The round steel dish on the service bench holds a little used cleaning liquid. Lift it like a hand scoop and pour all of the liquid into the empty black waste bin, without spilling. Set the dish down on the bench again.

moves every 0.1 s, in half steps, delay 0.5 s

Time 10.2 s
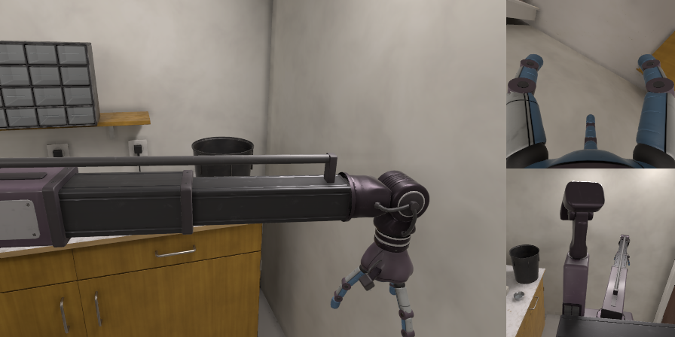C520 R569621389500600500468500595142t500418647i571541647m429541647e544560386

hold
R496500506500498500500t500506500i495497500m505497500
R488500514500494500500t500512500i490494500m510494500
R470500532500488500500t500504501i495497502m505497502
R452500552500482500500t500513503i483490504m517490504
R432500570500474500500t500500499i498499499m502499499
R418500584500468500500t500499498i502501497m498501497
R408500590500464500500t500498498i505503497m495503497
R406500592500464500500t500509501i490494501m510494501
R404500590500464500500t500521502i474485501m526485501
R404500588500464500500t500498499i503502499m497502499
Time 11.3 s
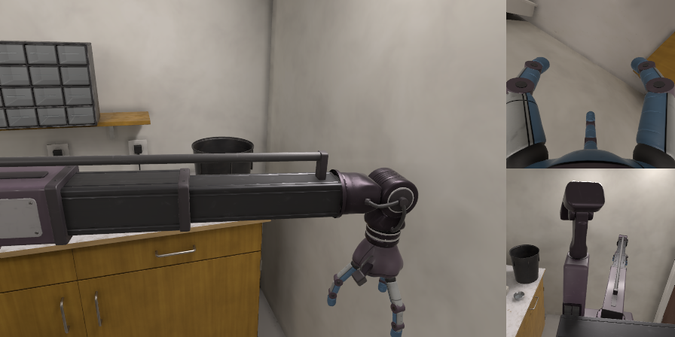C520 R563621396500600500460500592117t500432649i557533650m443533650e537560393

R400500588500462502500
R400500586502462502500
R400500586502462502500
R400500586502462500500t500499500
R398500586500462500500
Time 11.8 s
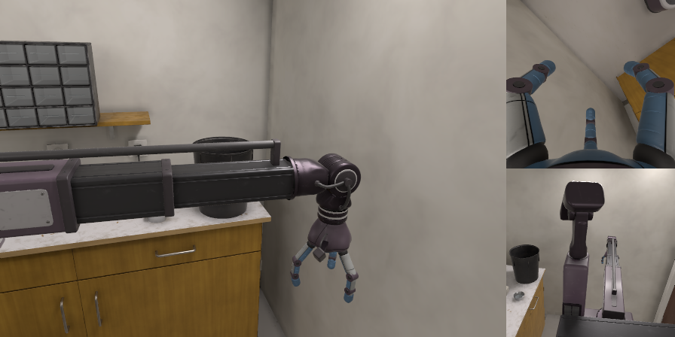C520 R543621416500600499437501577091t500442649i545526649m455526649e516560411

R398500584500462500500
R398500584500462500500
R398500584500464500500
R398500584500464502500
R398500584502464502500
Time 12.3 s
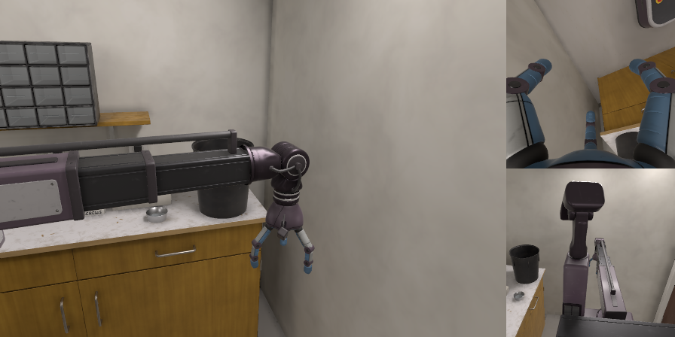C520 R520621435500600500417500555124t500430646i561535646m439535646e495560426

R400500586502464502500
R402500588502464500500
R404500590500464500500
R404500592500466500500
R406500592500468502500
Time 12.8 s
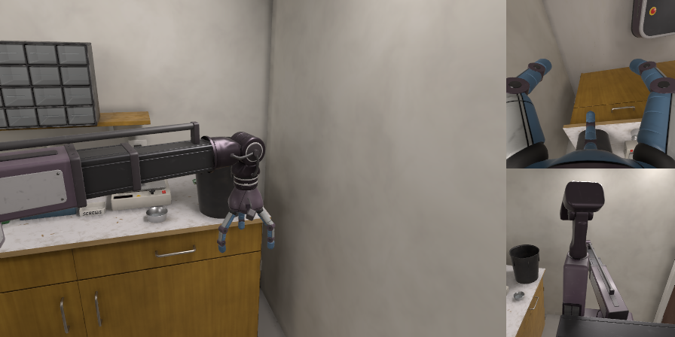C520 R497621454500600499404501529124t500430646i561535646m439535646e474560442

R408500594502470502500
R412500598502470502500
R414500600502472500500
R416500602500474500500
R416500602500476500500
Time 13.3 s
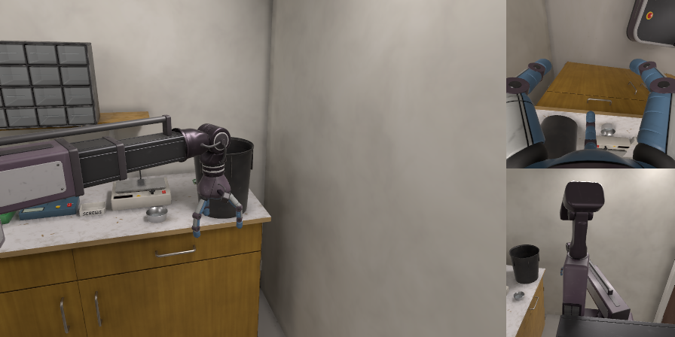C520 R475621475501600499400501502124t500430646i561535646m439535646e455560459

R418500604500478502500
R420500604500480502500
R422500606502480502500
R422500606502482500500
R422500606502484500500
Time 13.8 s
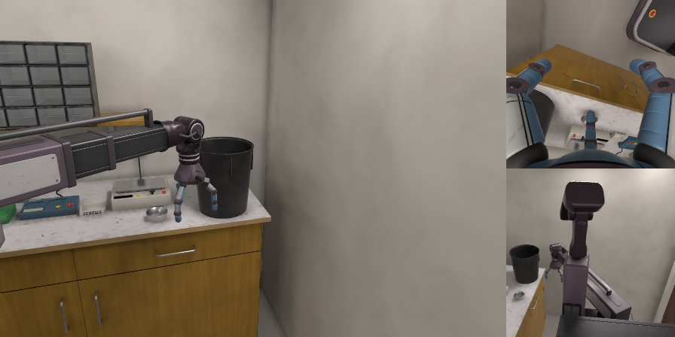C520 R455621497501600500402501480124t500430646i561535646m439535646e439560478

R420500606500486500500
R424500602500486502500
R428500596500488502500
R438500584500490500500
R448500568502494500500
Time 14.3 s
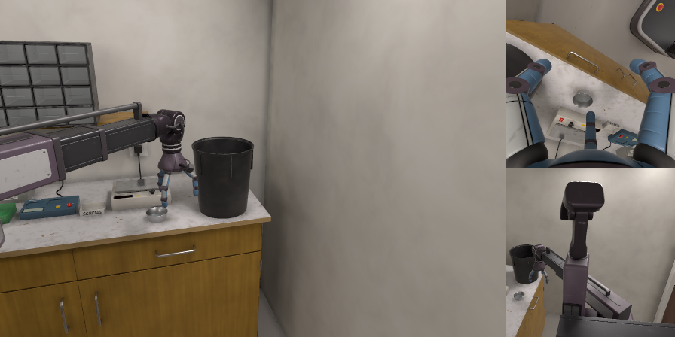C520 R435621523500600500407500464124t500430646i561535646m439535646e425560500

R462500550502496500500
R476500532
R488500518500498500500
R494500508
hold
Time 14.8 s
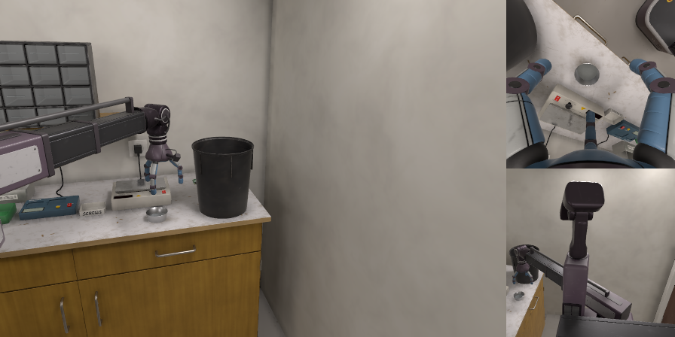C520 R421621542500600499410500456124t500430646i561535646m439535646e412560520

hold
hold
hold
R502510500e502510500
R502524500e502524500
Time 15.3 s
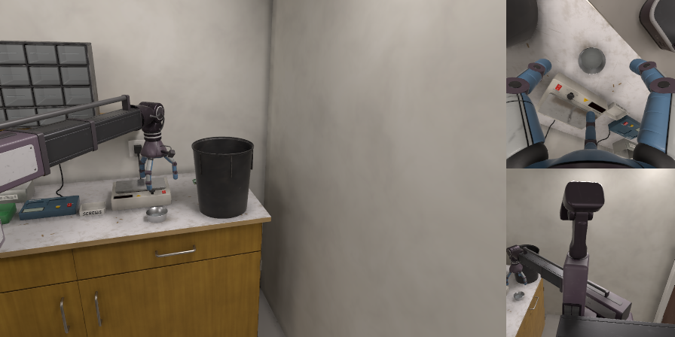C520 R416621548500600500411500455124t500430646i561535646m439535646e409560524

R500542500e502540500
R500558500e502550500
R500566500e500554500
R500568500e502554500
R500568500e502554500
R500566500e502554500
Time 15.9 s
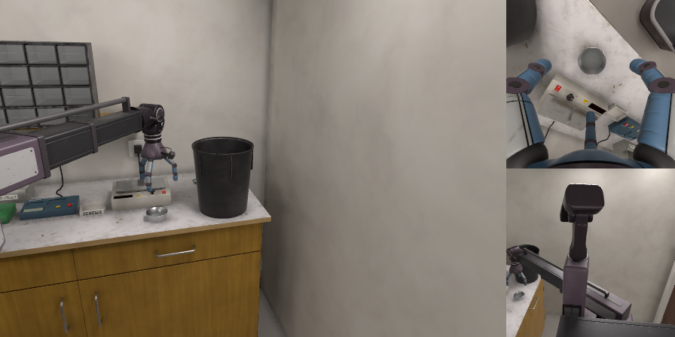C520 R417626548500600500411500455124t500430646i561535646m439535646e409563524

R500566500e502554500
R500564500e502554500
R500556500e500554500
R500542500e500542500
hold
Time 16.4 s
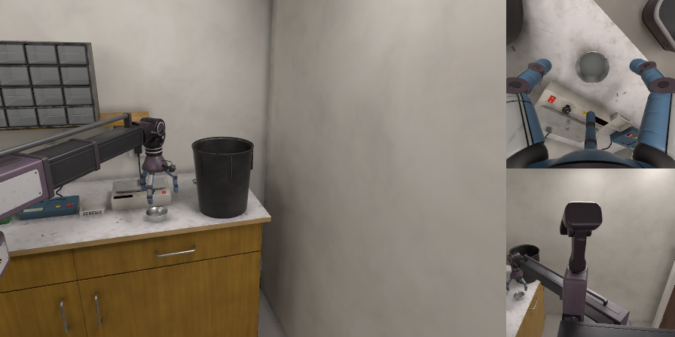C520 R416637548500600500411500455124t500430646i561535646m439535646e409576524

hold
hold
hold
hold
R500504500
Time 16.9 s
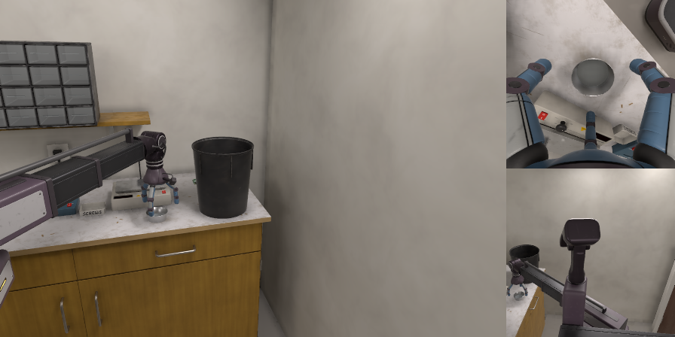C520 R417648548500600500411500455124t500430646i561535646m439535646e409586524

R500514500e502516500
R500532500e502532500
R500546500e502544500
R500550498e502550498
R500538498e502540500
R500520500e502520500
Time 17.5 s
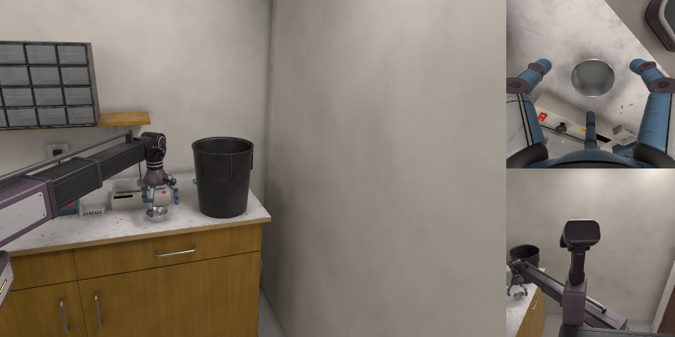C520 R416648548500600500411500455124t500430646i561535646m439535646e409587524

R500506500
hold
hold
R498500500t500505500i497498500m503498500
R494500498t500507500i495497500m505497500
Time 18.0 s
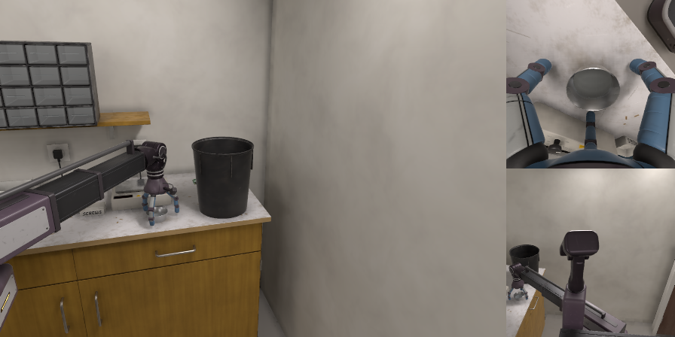C520 R416657548500600500411500455124t500430646i561535646m439535646e409596524

R492500498t500505500
R492500498i495497500m505497500
R494500498t500501500i495497500m505497500
Rt500501500i495497500m505497500
Rt500503500i495497500m505497500
Rt500503500i495497500m505497500
Rt500504500i495497500m505497500
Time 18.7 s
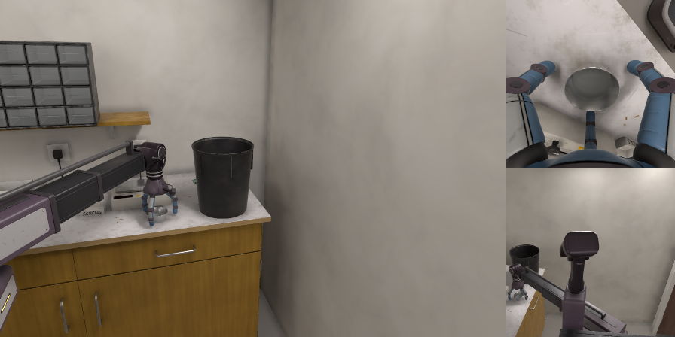C520 R415657548500600500411500455113t500436646i556532646m444532646e408596524

Rt500504500i495497500m505497500
Rt500504500i495497500m505497500
Rt500504500i495497500m505497500
Rt500504500i495497500m505497500
Rt500504500i496497500m504497500
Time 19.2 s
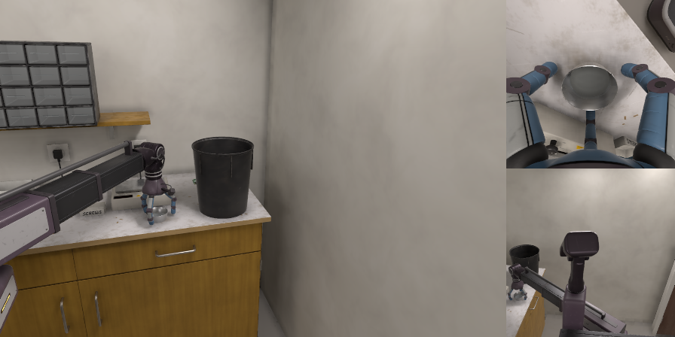C520 R415657547500600500411500455099t500439646i549528646m451528646e408596523

Rt500504500i496497500m504497500
Rt500505500i496498500m504498500
Rt500505500i496498500m504498500
Rt500505500i496498500m504498500
Rt500505500i496498500m504498500
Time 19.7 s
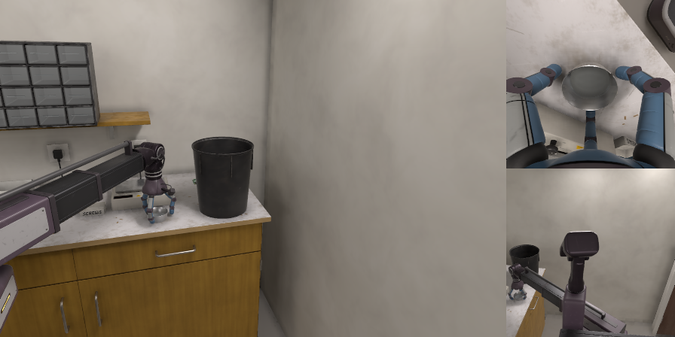C520 R415657547500600500411500455084t500445646i541524646m459524646e408596523

Rt500505500i500501500m500501500
Rt500501500i498499500m502499500
Rt500505499i492495498m508495498
Rt500509499i486491497m514491497
Rt500511498i484491496m515491496
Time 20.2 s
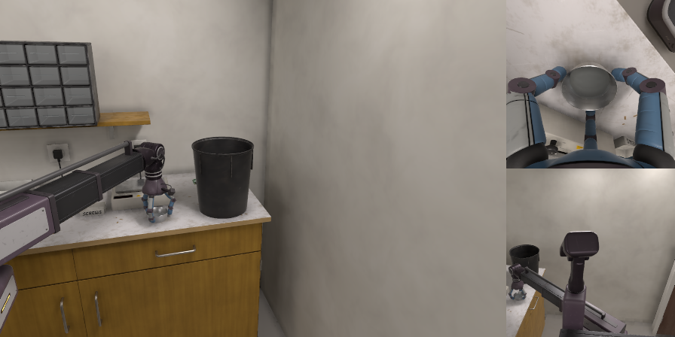C520 R415657547500600500411500455072t500453646i537521646m463521646e408596523

hold
hold
R500498500
R500492500i486493496
R500484500e502484500
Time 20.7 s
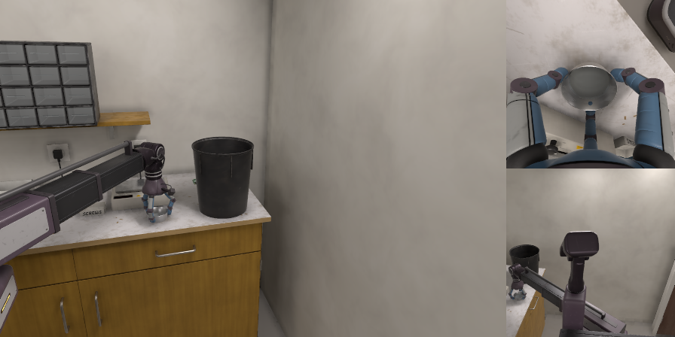C520 R415657548500600500411500455069t500455646i536520646m464520646e408596523

R500472500e502474500
R500462500e502464500
R500452500e502454500
R500444500e502450500
R500436500e502446500
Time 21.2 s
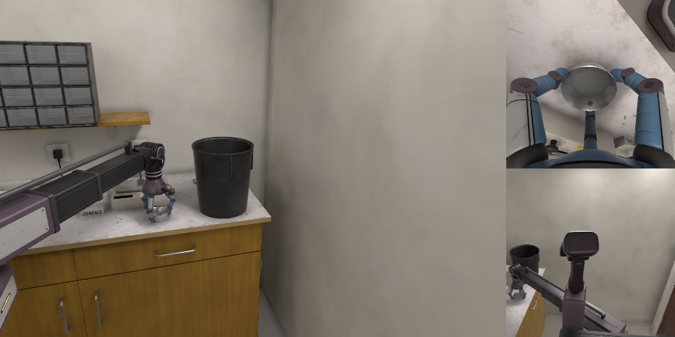C520 R415657548500600500411500455068t500455646i535520646m464520646e408594523

R500432500e502446500
R500432500e502446500
R500434500e502446500
R500432500e502446500
R500432500i486493497m515493497e502446500
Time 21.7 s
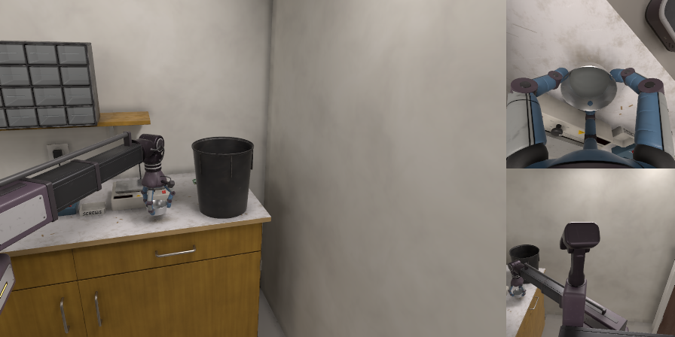C520 R415647548500600500411500455068t500455646i535520646m464520646e408584524

R500432500e502446500
R500432500e502446500
R500432498e502446500
R500432498e502446500
R500432500e502446500
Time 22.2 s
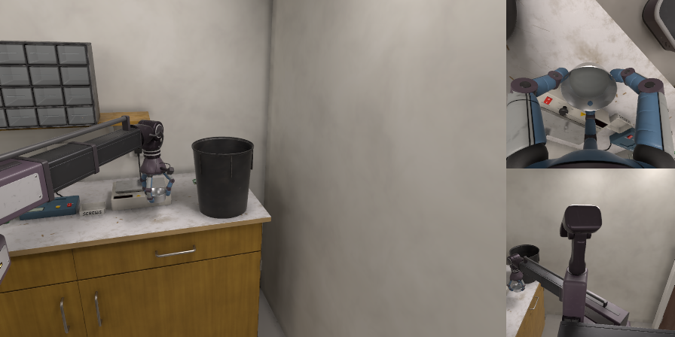C520 R415635548500600500411500455068t500455646i535520646m464520646e408572524

R500432500e502446500
R500432500e502446500
R500432500e502446500
R500434500i485494496m515492496e502446500
R500432500e502446500
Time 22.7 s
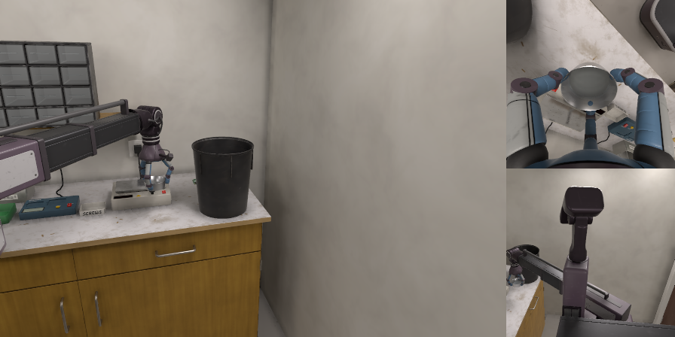C520 R415622547500600500411500455068t500455646i535520646m465520646e408559523

R500434500e502446500
R500432500e502446500
R500434500e502446500
R500432500e502446500
R500434500e502446500
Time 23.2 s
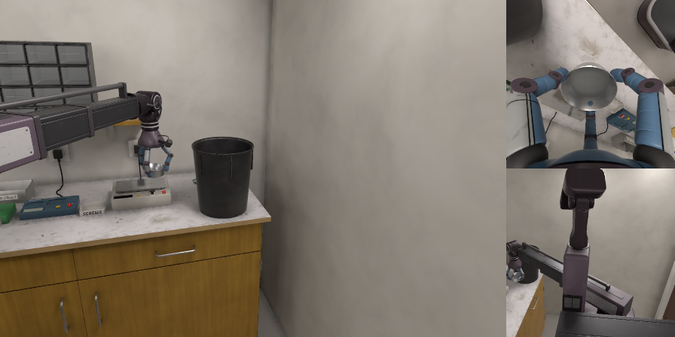C520 R415610548500600500411500455068t500455646i535520646m465520646e408547524

R500432498e502446500
R500434498e502446500
R500438500e502446500
R500448500e502448500
R500460500e502460500
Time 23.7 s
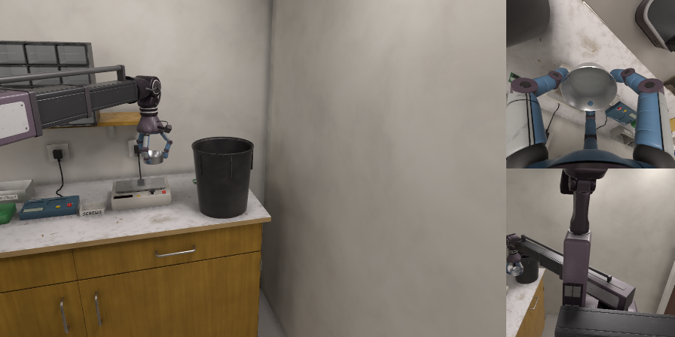C520 R415596548500600500411500455068t500455646i535520646m464520646e408534524

R500474500e502474500
hold
hold
hold
R504500500
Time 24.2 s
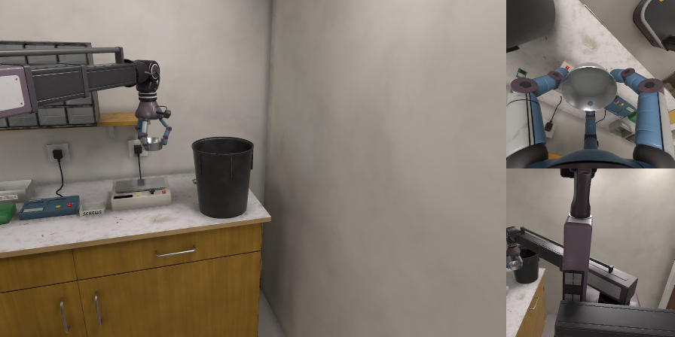C520 R415585548500600500411500455068t500455646i535520646m464520646e408523524

R510500504
R526500512
R544500520
R570500532
R590500540
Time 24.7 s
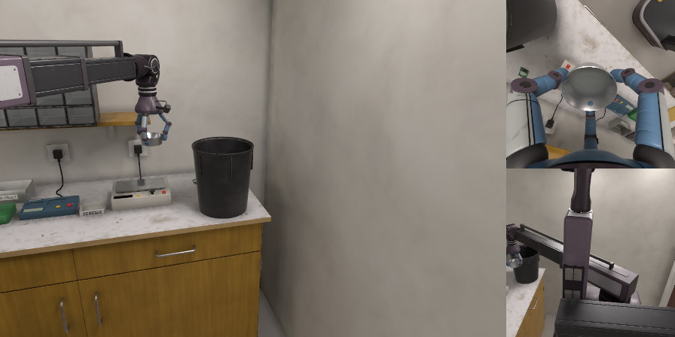C520 R415583548500600500411500455068t500455646i535520646m464520646e408521524

R604500548
R612500550m516493496
R614500552
R616500552
R614500554502500498500
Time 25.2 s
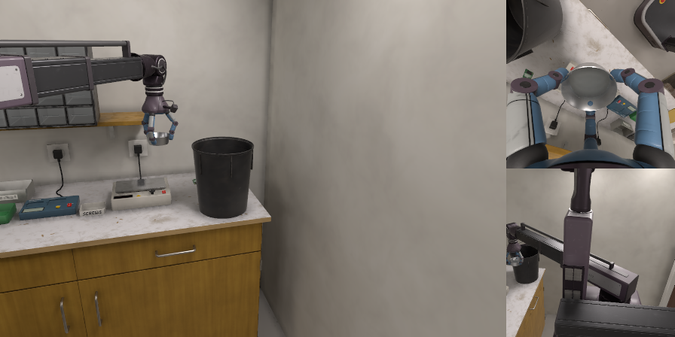C520 R424583552500600500411500455068t500455646i535520646m464520646e418521529

R616500554502500496500
R614498552504500492500
R614498550506500488500
R608496548510500480500
R600494546514500474500
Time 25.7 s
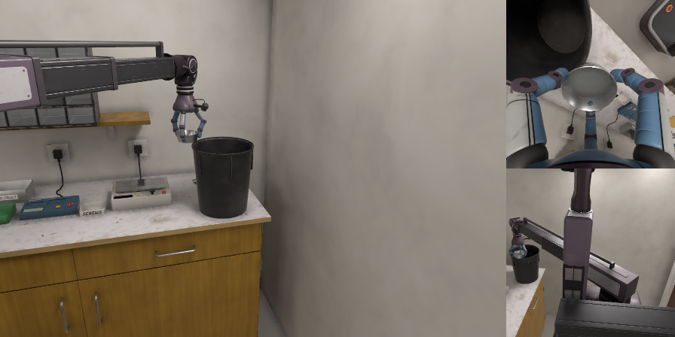C520 R449583563500600500411500455068t500455646i535520646m465521646e442521542

R584490540516500470500
R570484532518500466500
R552478522518500464500
R536472516518500464500
R520468508518500464500
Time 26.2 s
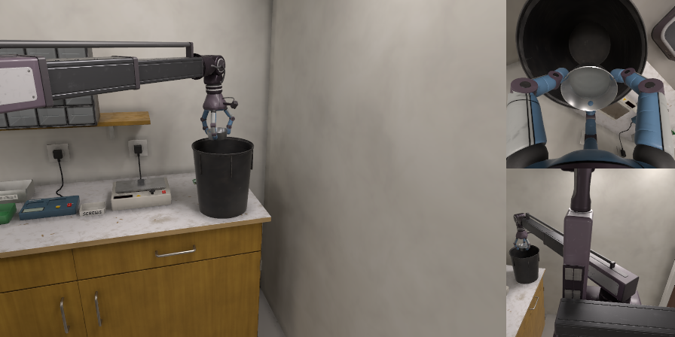C520 R475582575509600504411510455068t500455646i535520646m465521646e459521551

R506464502518500464500
R498458498518500464500
R492454496518500464500
R492452496518500466500
R492452496518500468500
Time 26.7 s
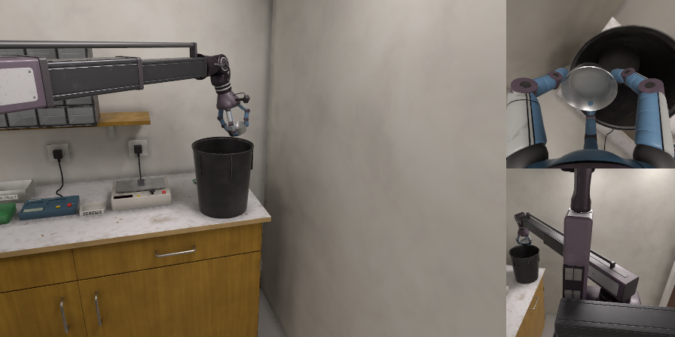C520 R489578582534593517418538458068t500455646i535520646m465521646e456521548

R492454496516500470500
R494454496514500472500
R494456496512500474500
R494456498512500476500i484494497
R492456496512500476500
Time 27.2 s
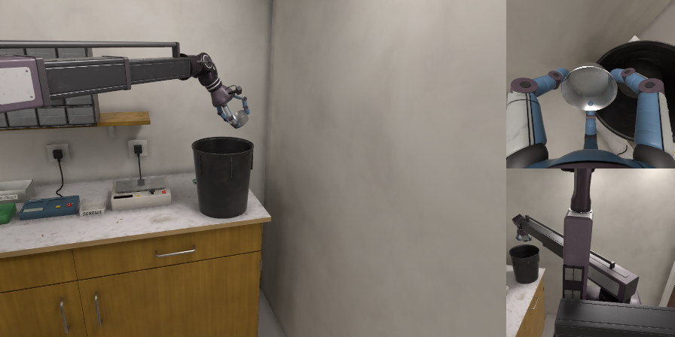C520 R489568582557577529432564465068t500455646i535521646m465521646e442521540

R492456496512500476500
R494454496512500476500
R494452496512500476500
R494452496512500476500
R492450496512500476500
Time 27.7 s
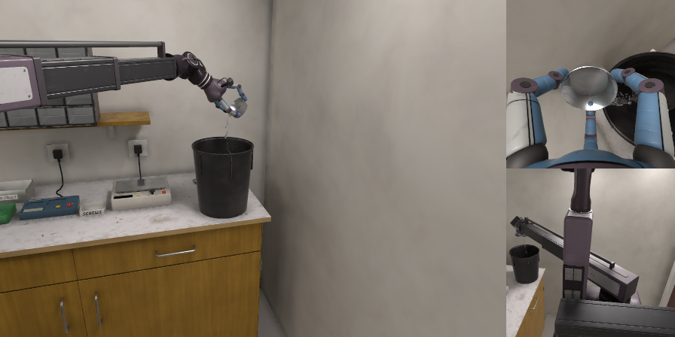C520 R488558581571560536446580473068t500456646i535521646m465521646e434521536

R492450496512500476500
R492448496512500476500
R492448496512500476500
R492448496512500476500
R492446496512500476500
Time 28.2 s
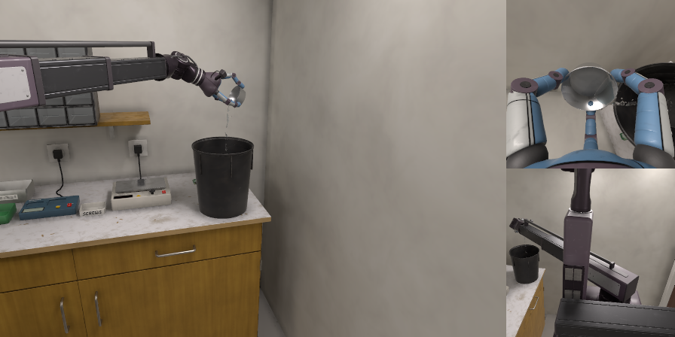C520 R487547581581543541462590480068t500456646i535521647m465521646e428521532

R494444496514500476500
R492440494514500474500
R492436494514500472500
R490430494516500470500
R488426494516500468500
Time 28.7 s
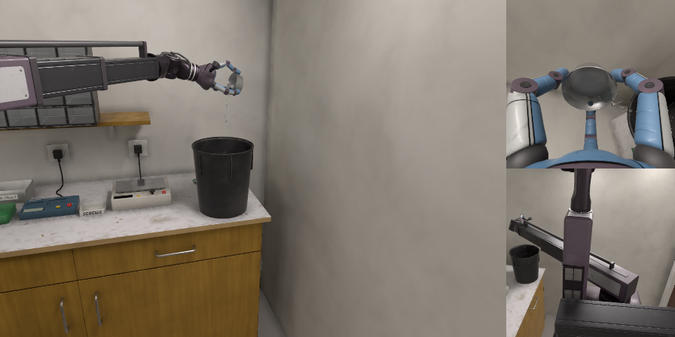C520 R485536580587524544479597489068t500456646i535521647m465521646e423521529

R490430496516500470500
R492440496514500474500
R494458496510500482500
R496476498506500488500
R498488498
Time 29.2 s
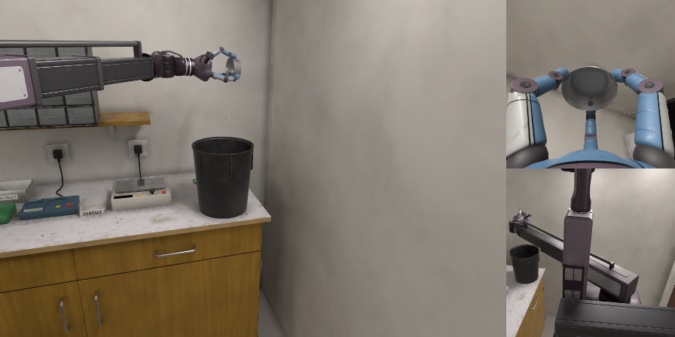C520 R483521579589500545500600500068t500456646i535521647m465521646e420521527

hold
hold
hold
hold
R502502500500500500500
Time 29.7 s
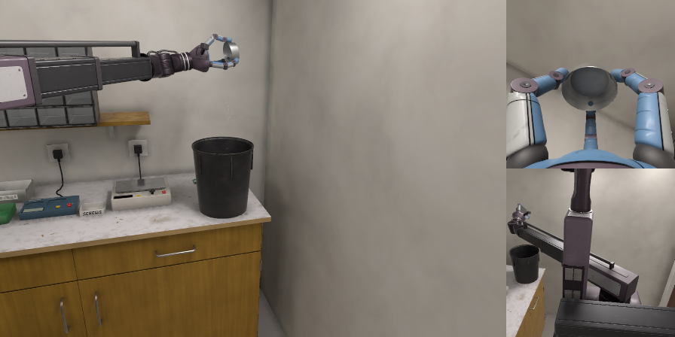C520 R481511578588483545515599508068t500456646i535521647m465521646e419521527

R502510500498500504500
R504524502494500510500
R504550502488500522500
R504574502484500532500
R500590500480500540500
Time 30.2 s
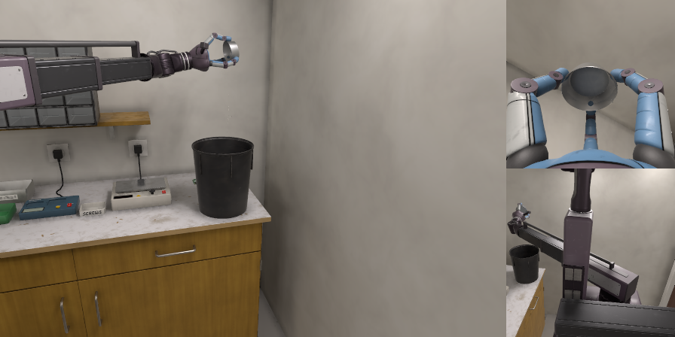C520 R481510578588482545516598508068t500456646i535521647m465521646e419521527

R496594498480500542500
R488596494478500542500
R482594490478500542500
R474592488478500542500
R466590484478500542500
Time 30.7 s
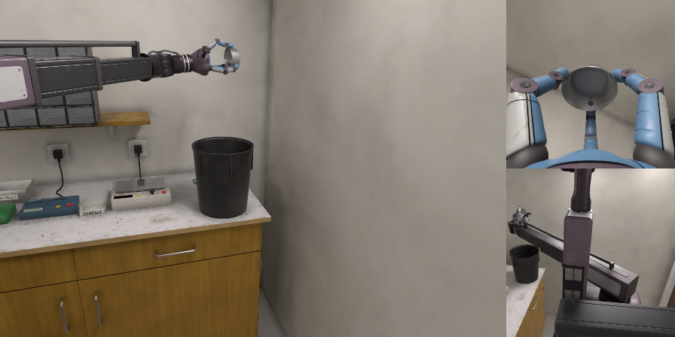C520 R482520578589498545501600501068t500456646i535521647m465521646e419521527

R458588480478500542500
R450586476478500544500
R440582474480500544500
R432578470480500544500
R426574468478500542500
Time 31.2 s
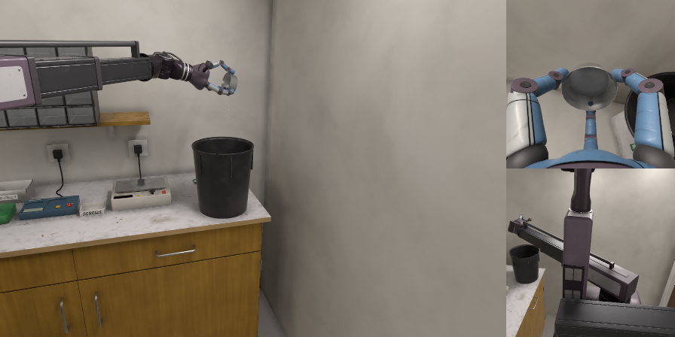C520 R479542577584533542470594485068t500456646i535521647m465521646e419521527

R422568464478500542500
R416564464478500542500
R412558460478500542500
R408552460478500542500
R406546458478500542500
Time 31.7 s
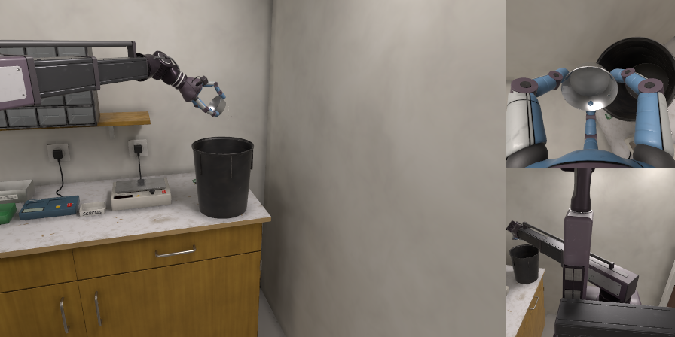C520 R465561571568565535442576471068t500456646i535521647m465521646e416521526

R406540458480500542500t500509499i483494496
R406534456480500542500
R406528456478500542500
R408520456478500542500
R420514462482500536500
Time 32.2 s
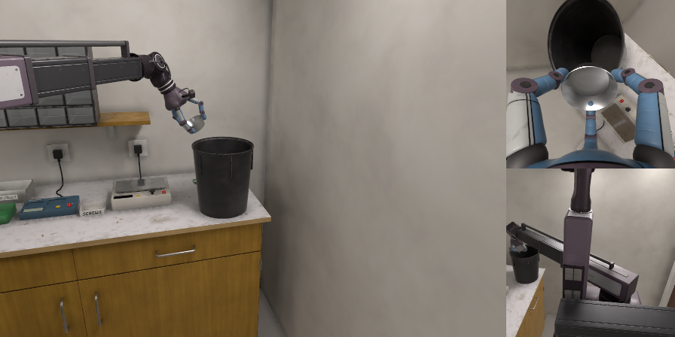C520 R445575562543587522422549460068t500456646i535521647m465521646e411521524

R438508468486500530500
R458504478490500522500
R474500486492500514500
R486500494496500508500
hold
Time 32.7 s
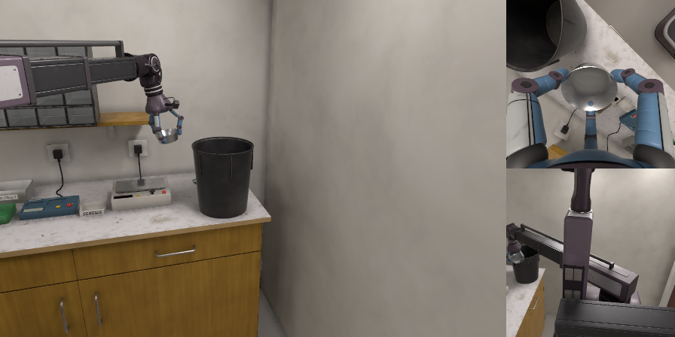C520 R422582551511599505412512455068t500456646i535521647m465521646e408521523

hold
hold
hold
R502504500
R500510500e500512502
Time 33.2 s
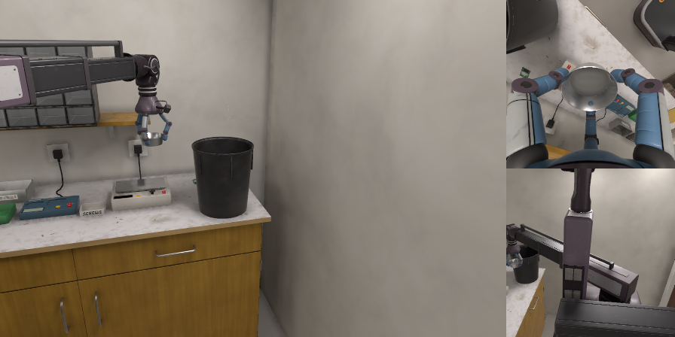C520 R415583548500600500411500455068t500456646i535521647m465521646e408521523

R500520500e500522502
R500532500e500532502
R500542500e500542502
R500550500e500548502
R500558500e500552502
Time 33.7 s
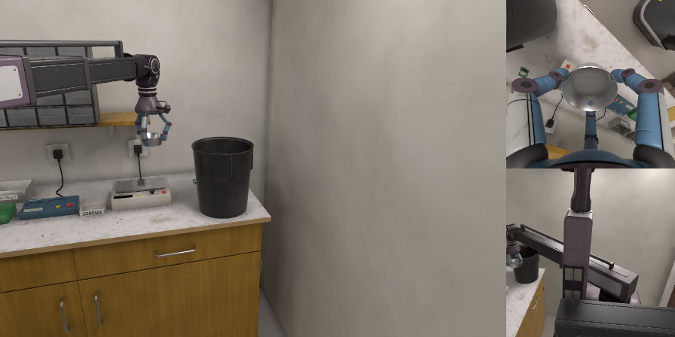C520 R415583548500600500411500455068t500456646i535521647m465521646e408522523

R500566500e500554502
R500566500e500554502
R500566500e500554500
R500566498e500554500
R500568498e500554500
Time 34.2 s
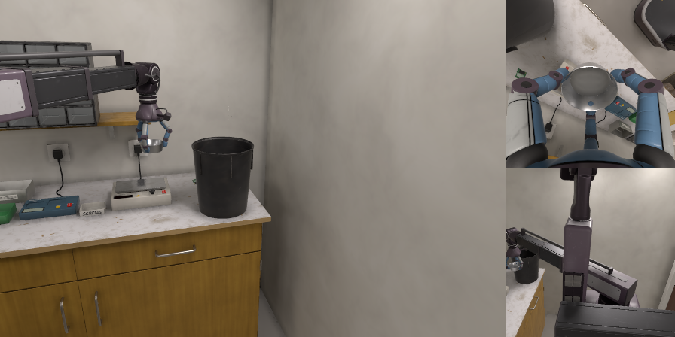C520 R415593548500600500411500455068t500456646i535521647m465521646e408531523

R500566500i484494496m516494496e500554500
R502566500e500554502
R500566500e500554502
R500566500e500554502
R500566500e500554502
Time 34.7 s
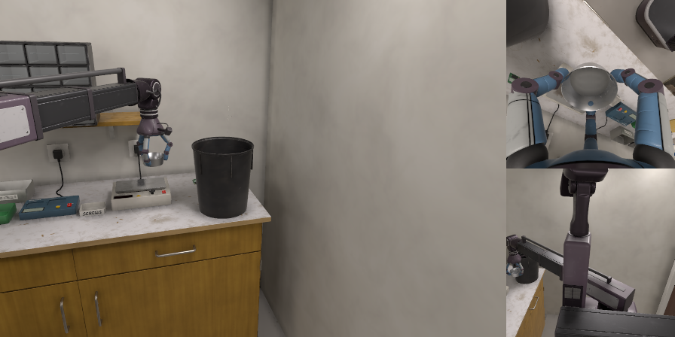C520 R415604548500600500411500455068t500456646i535521647m465521646e408544523

R500566500e500554502
R500568500e500554500
R500566500e500554500
R500566500e500554500
R500566500e500554500
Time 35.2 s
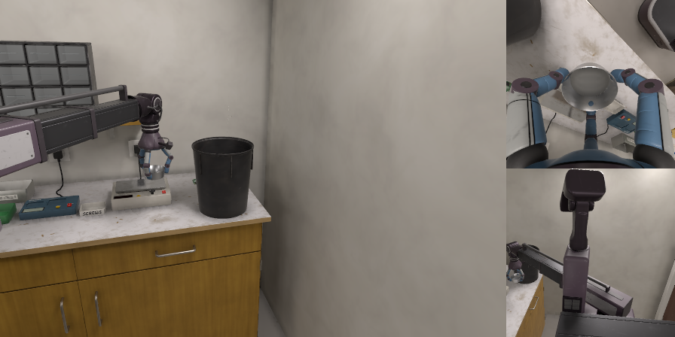C520 R415616548500600500411500455068t500456646i535521647m465521646e408556523

R500566498e500554500
R500568498e500554500
R500568500e500554500
R500566500e500554502
R500566500e500554502
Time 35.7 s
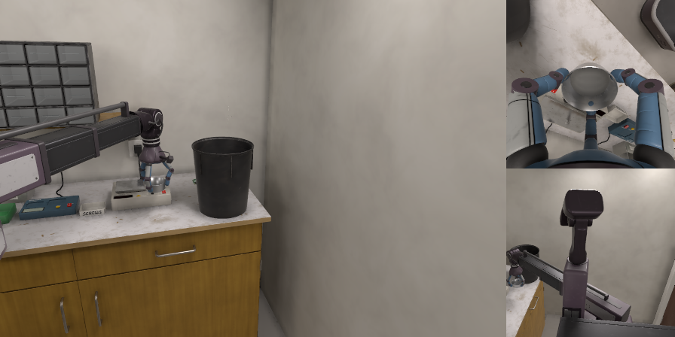C520 R415629548500600500411500455068t500456646i535521647m465521646e408569523

R500564500e500554502
R500566500e500554502
R500562500e500554502
R500556500e500554502
R500546500e500548502
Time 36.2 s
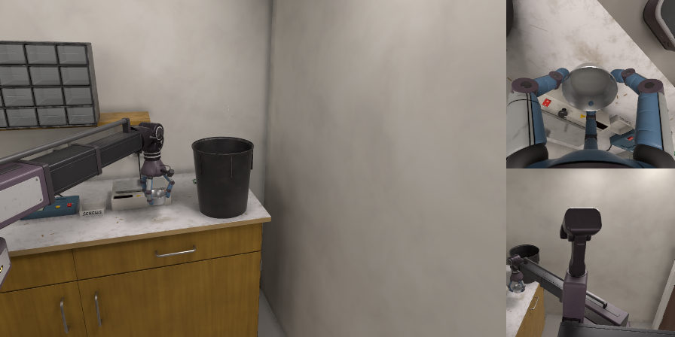C520 R415641548500600500411500455068t500456646i535521647m465521646e408581523

R502534500e500534502
R502518500e500520502
hold
R500502498
hold
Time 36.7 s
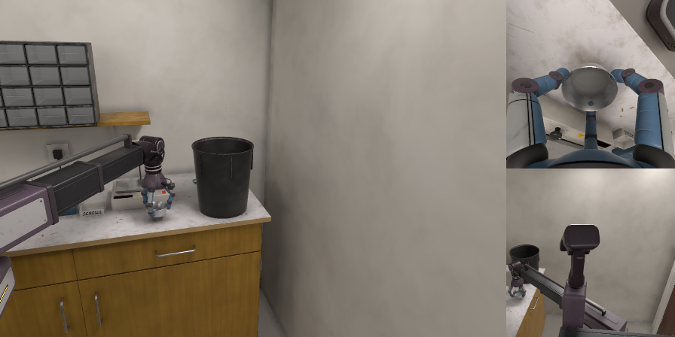C520 R415654548500600500411500455068t500456646i535521647m465521646e408593523

hold
R500500500
hold
Rt500505500i489496498m511495498
Rt500501500i497499500m503499500
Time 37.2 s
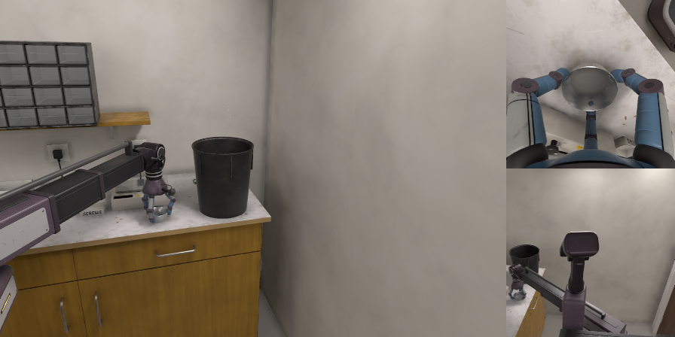C520 R415657548500600500411500455068t500456646i535521646m465521646e408596523

Rt500499500i501500500m499500500
Rt500499500i501501500m499501500
Rt500498500i501501500m499501500
Rt500498500i502501500m498501500
Rt500494500i507504500m494504500
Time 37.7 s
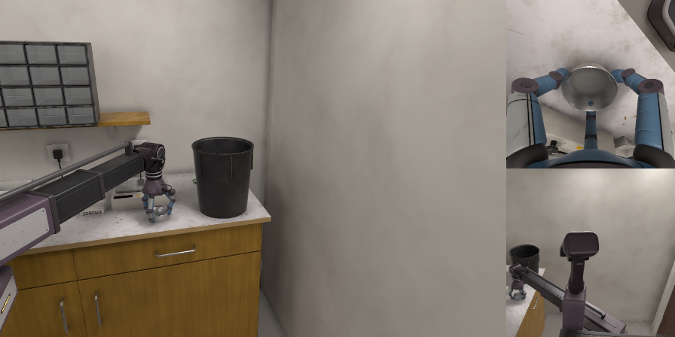C520 R415657547500600500411500455069t500456647i535521646m464521646e408596523

Rt500489500i512506500m489506500
Rt500488500i513507500m487507500
hold
Rt500497500m495502500
hold
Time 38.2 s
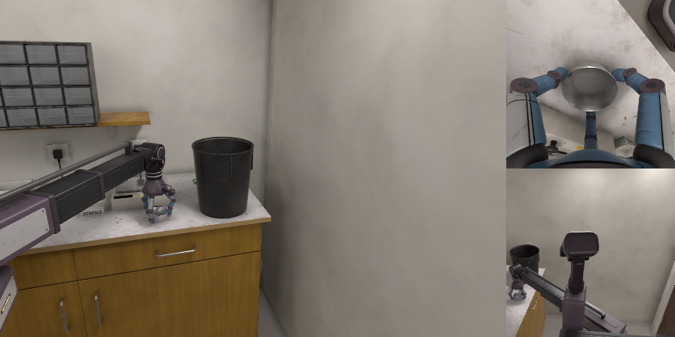C520 R415657548500600500411500455075t500453647i538523647m462523647e408596523

Ri501500500
hold
hold
hold
hold
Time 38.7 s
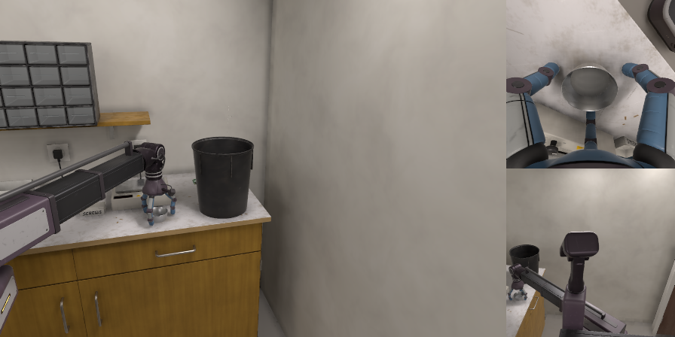C520 R415657548500600500411500455103t500440647i551530647m448530647e408596523

R500494500
R500482500e500484502
R500466500e500466502
R500450500e500454502
R500438500e500448502
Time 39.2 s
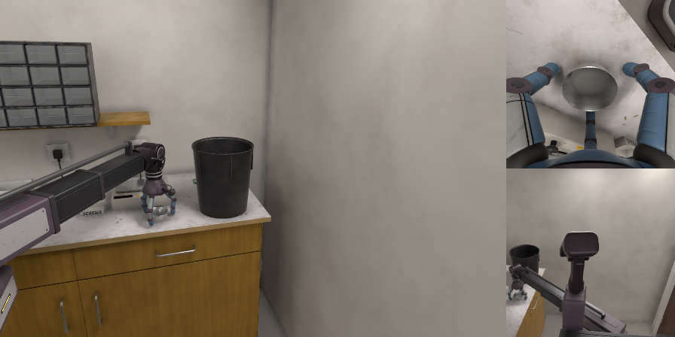C520 R415657548500600500411500455104t500440647i552530647m448530647e408596523

R500432500e500446502
R500432500e500446502
R500432500e500446502
R500434500e500446502
R500434500e500446502
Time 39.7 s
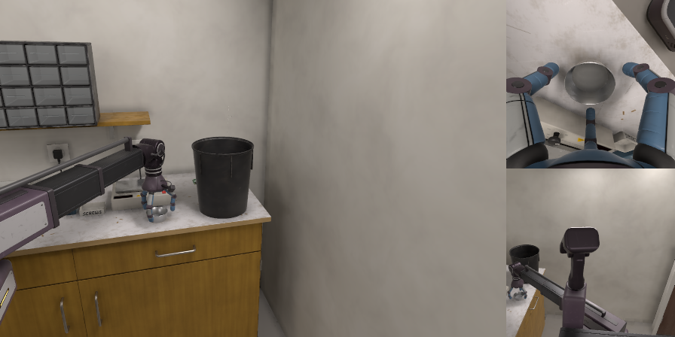C520 R415651548500600500411500455104t500440647i552530647m448530647e408588523

R500434500e500446502
R500436500e500446502
R500444500e500446500
R500460498e500460500
hold
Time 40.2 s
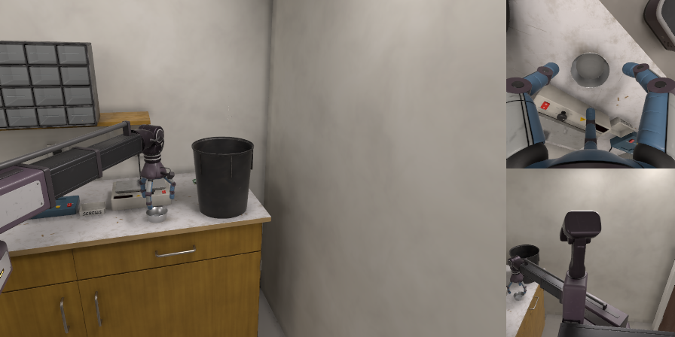C520 R415639548500600500411500455104t500440647i552530647m448530647e408576523

R500496500
hold
hold
hold
hold
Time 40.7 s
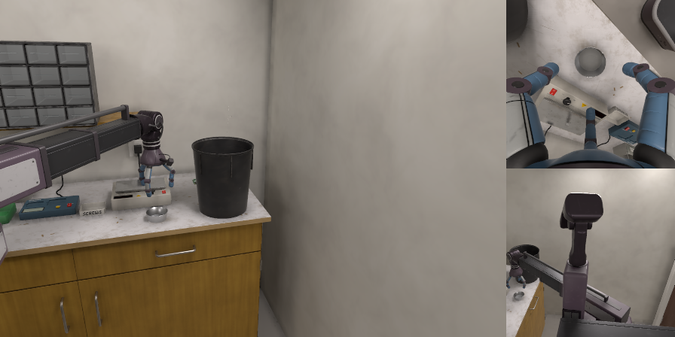C520 R415627548500600500411500455104t500440647i552530647m448530647e408566523

hold
hold
hold
hold
hold
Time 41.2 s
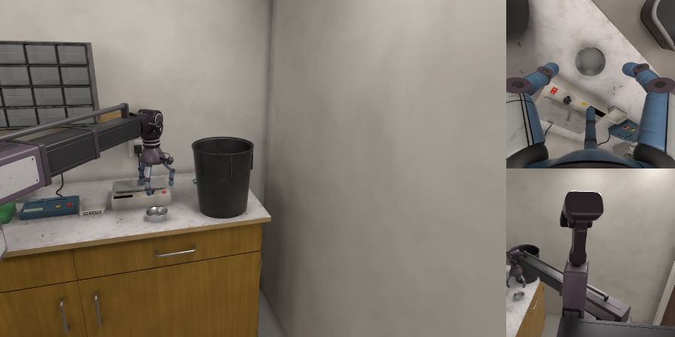C520 R415628548500600500411500455104t500440647i552530647m448530647e408566523

hold
hold
hold
hold
hold
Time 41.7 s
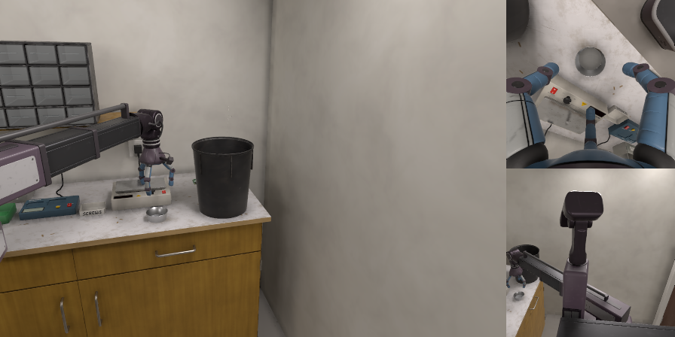C520 R415628548500600500411500455104t500440647i552530647m448530647e408566523

hold
hold
hold
hold
hold
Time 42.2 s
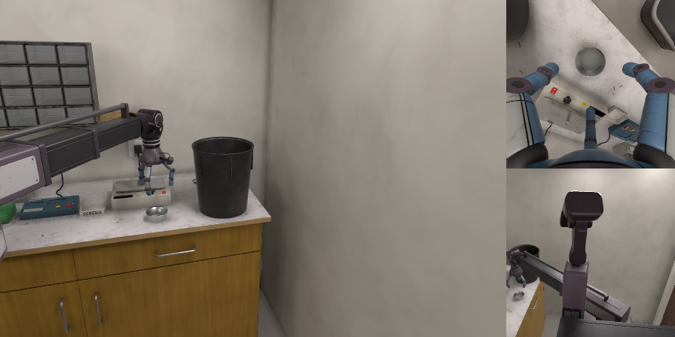C520 R415628548500600500411500455104t500440647i552530647m448530647e408566523

hold
hold
hold
hold
hold
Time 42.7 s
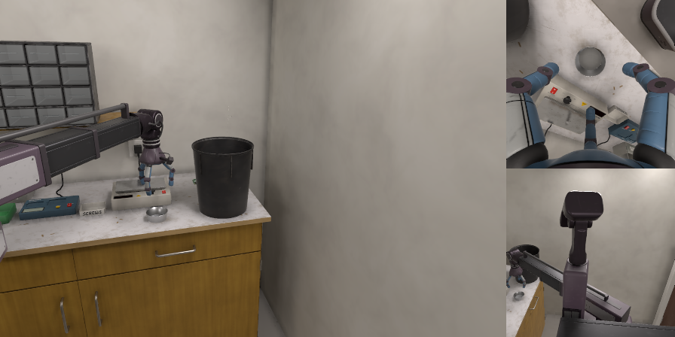C520 R415628548500600500411500455104t500440647i552530647m448530647e408566523

done
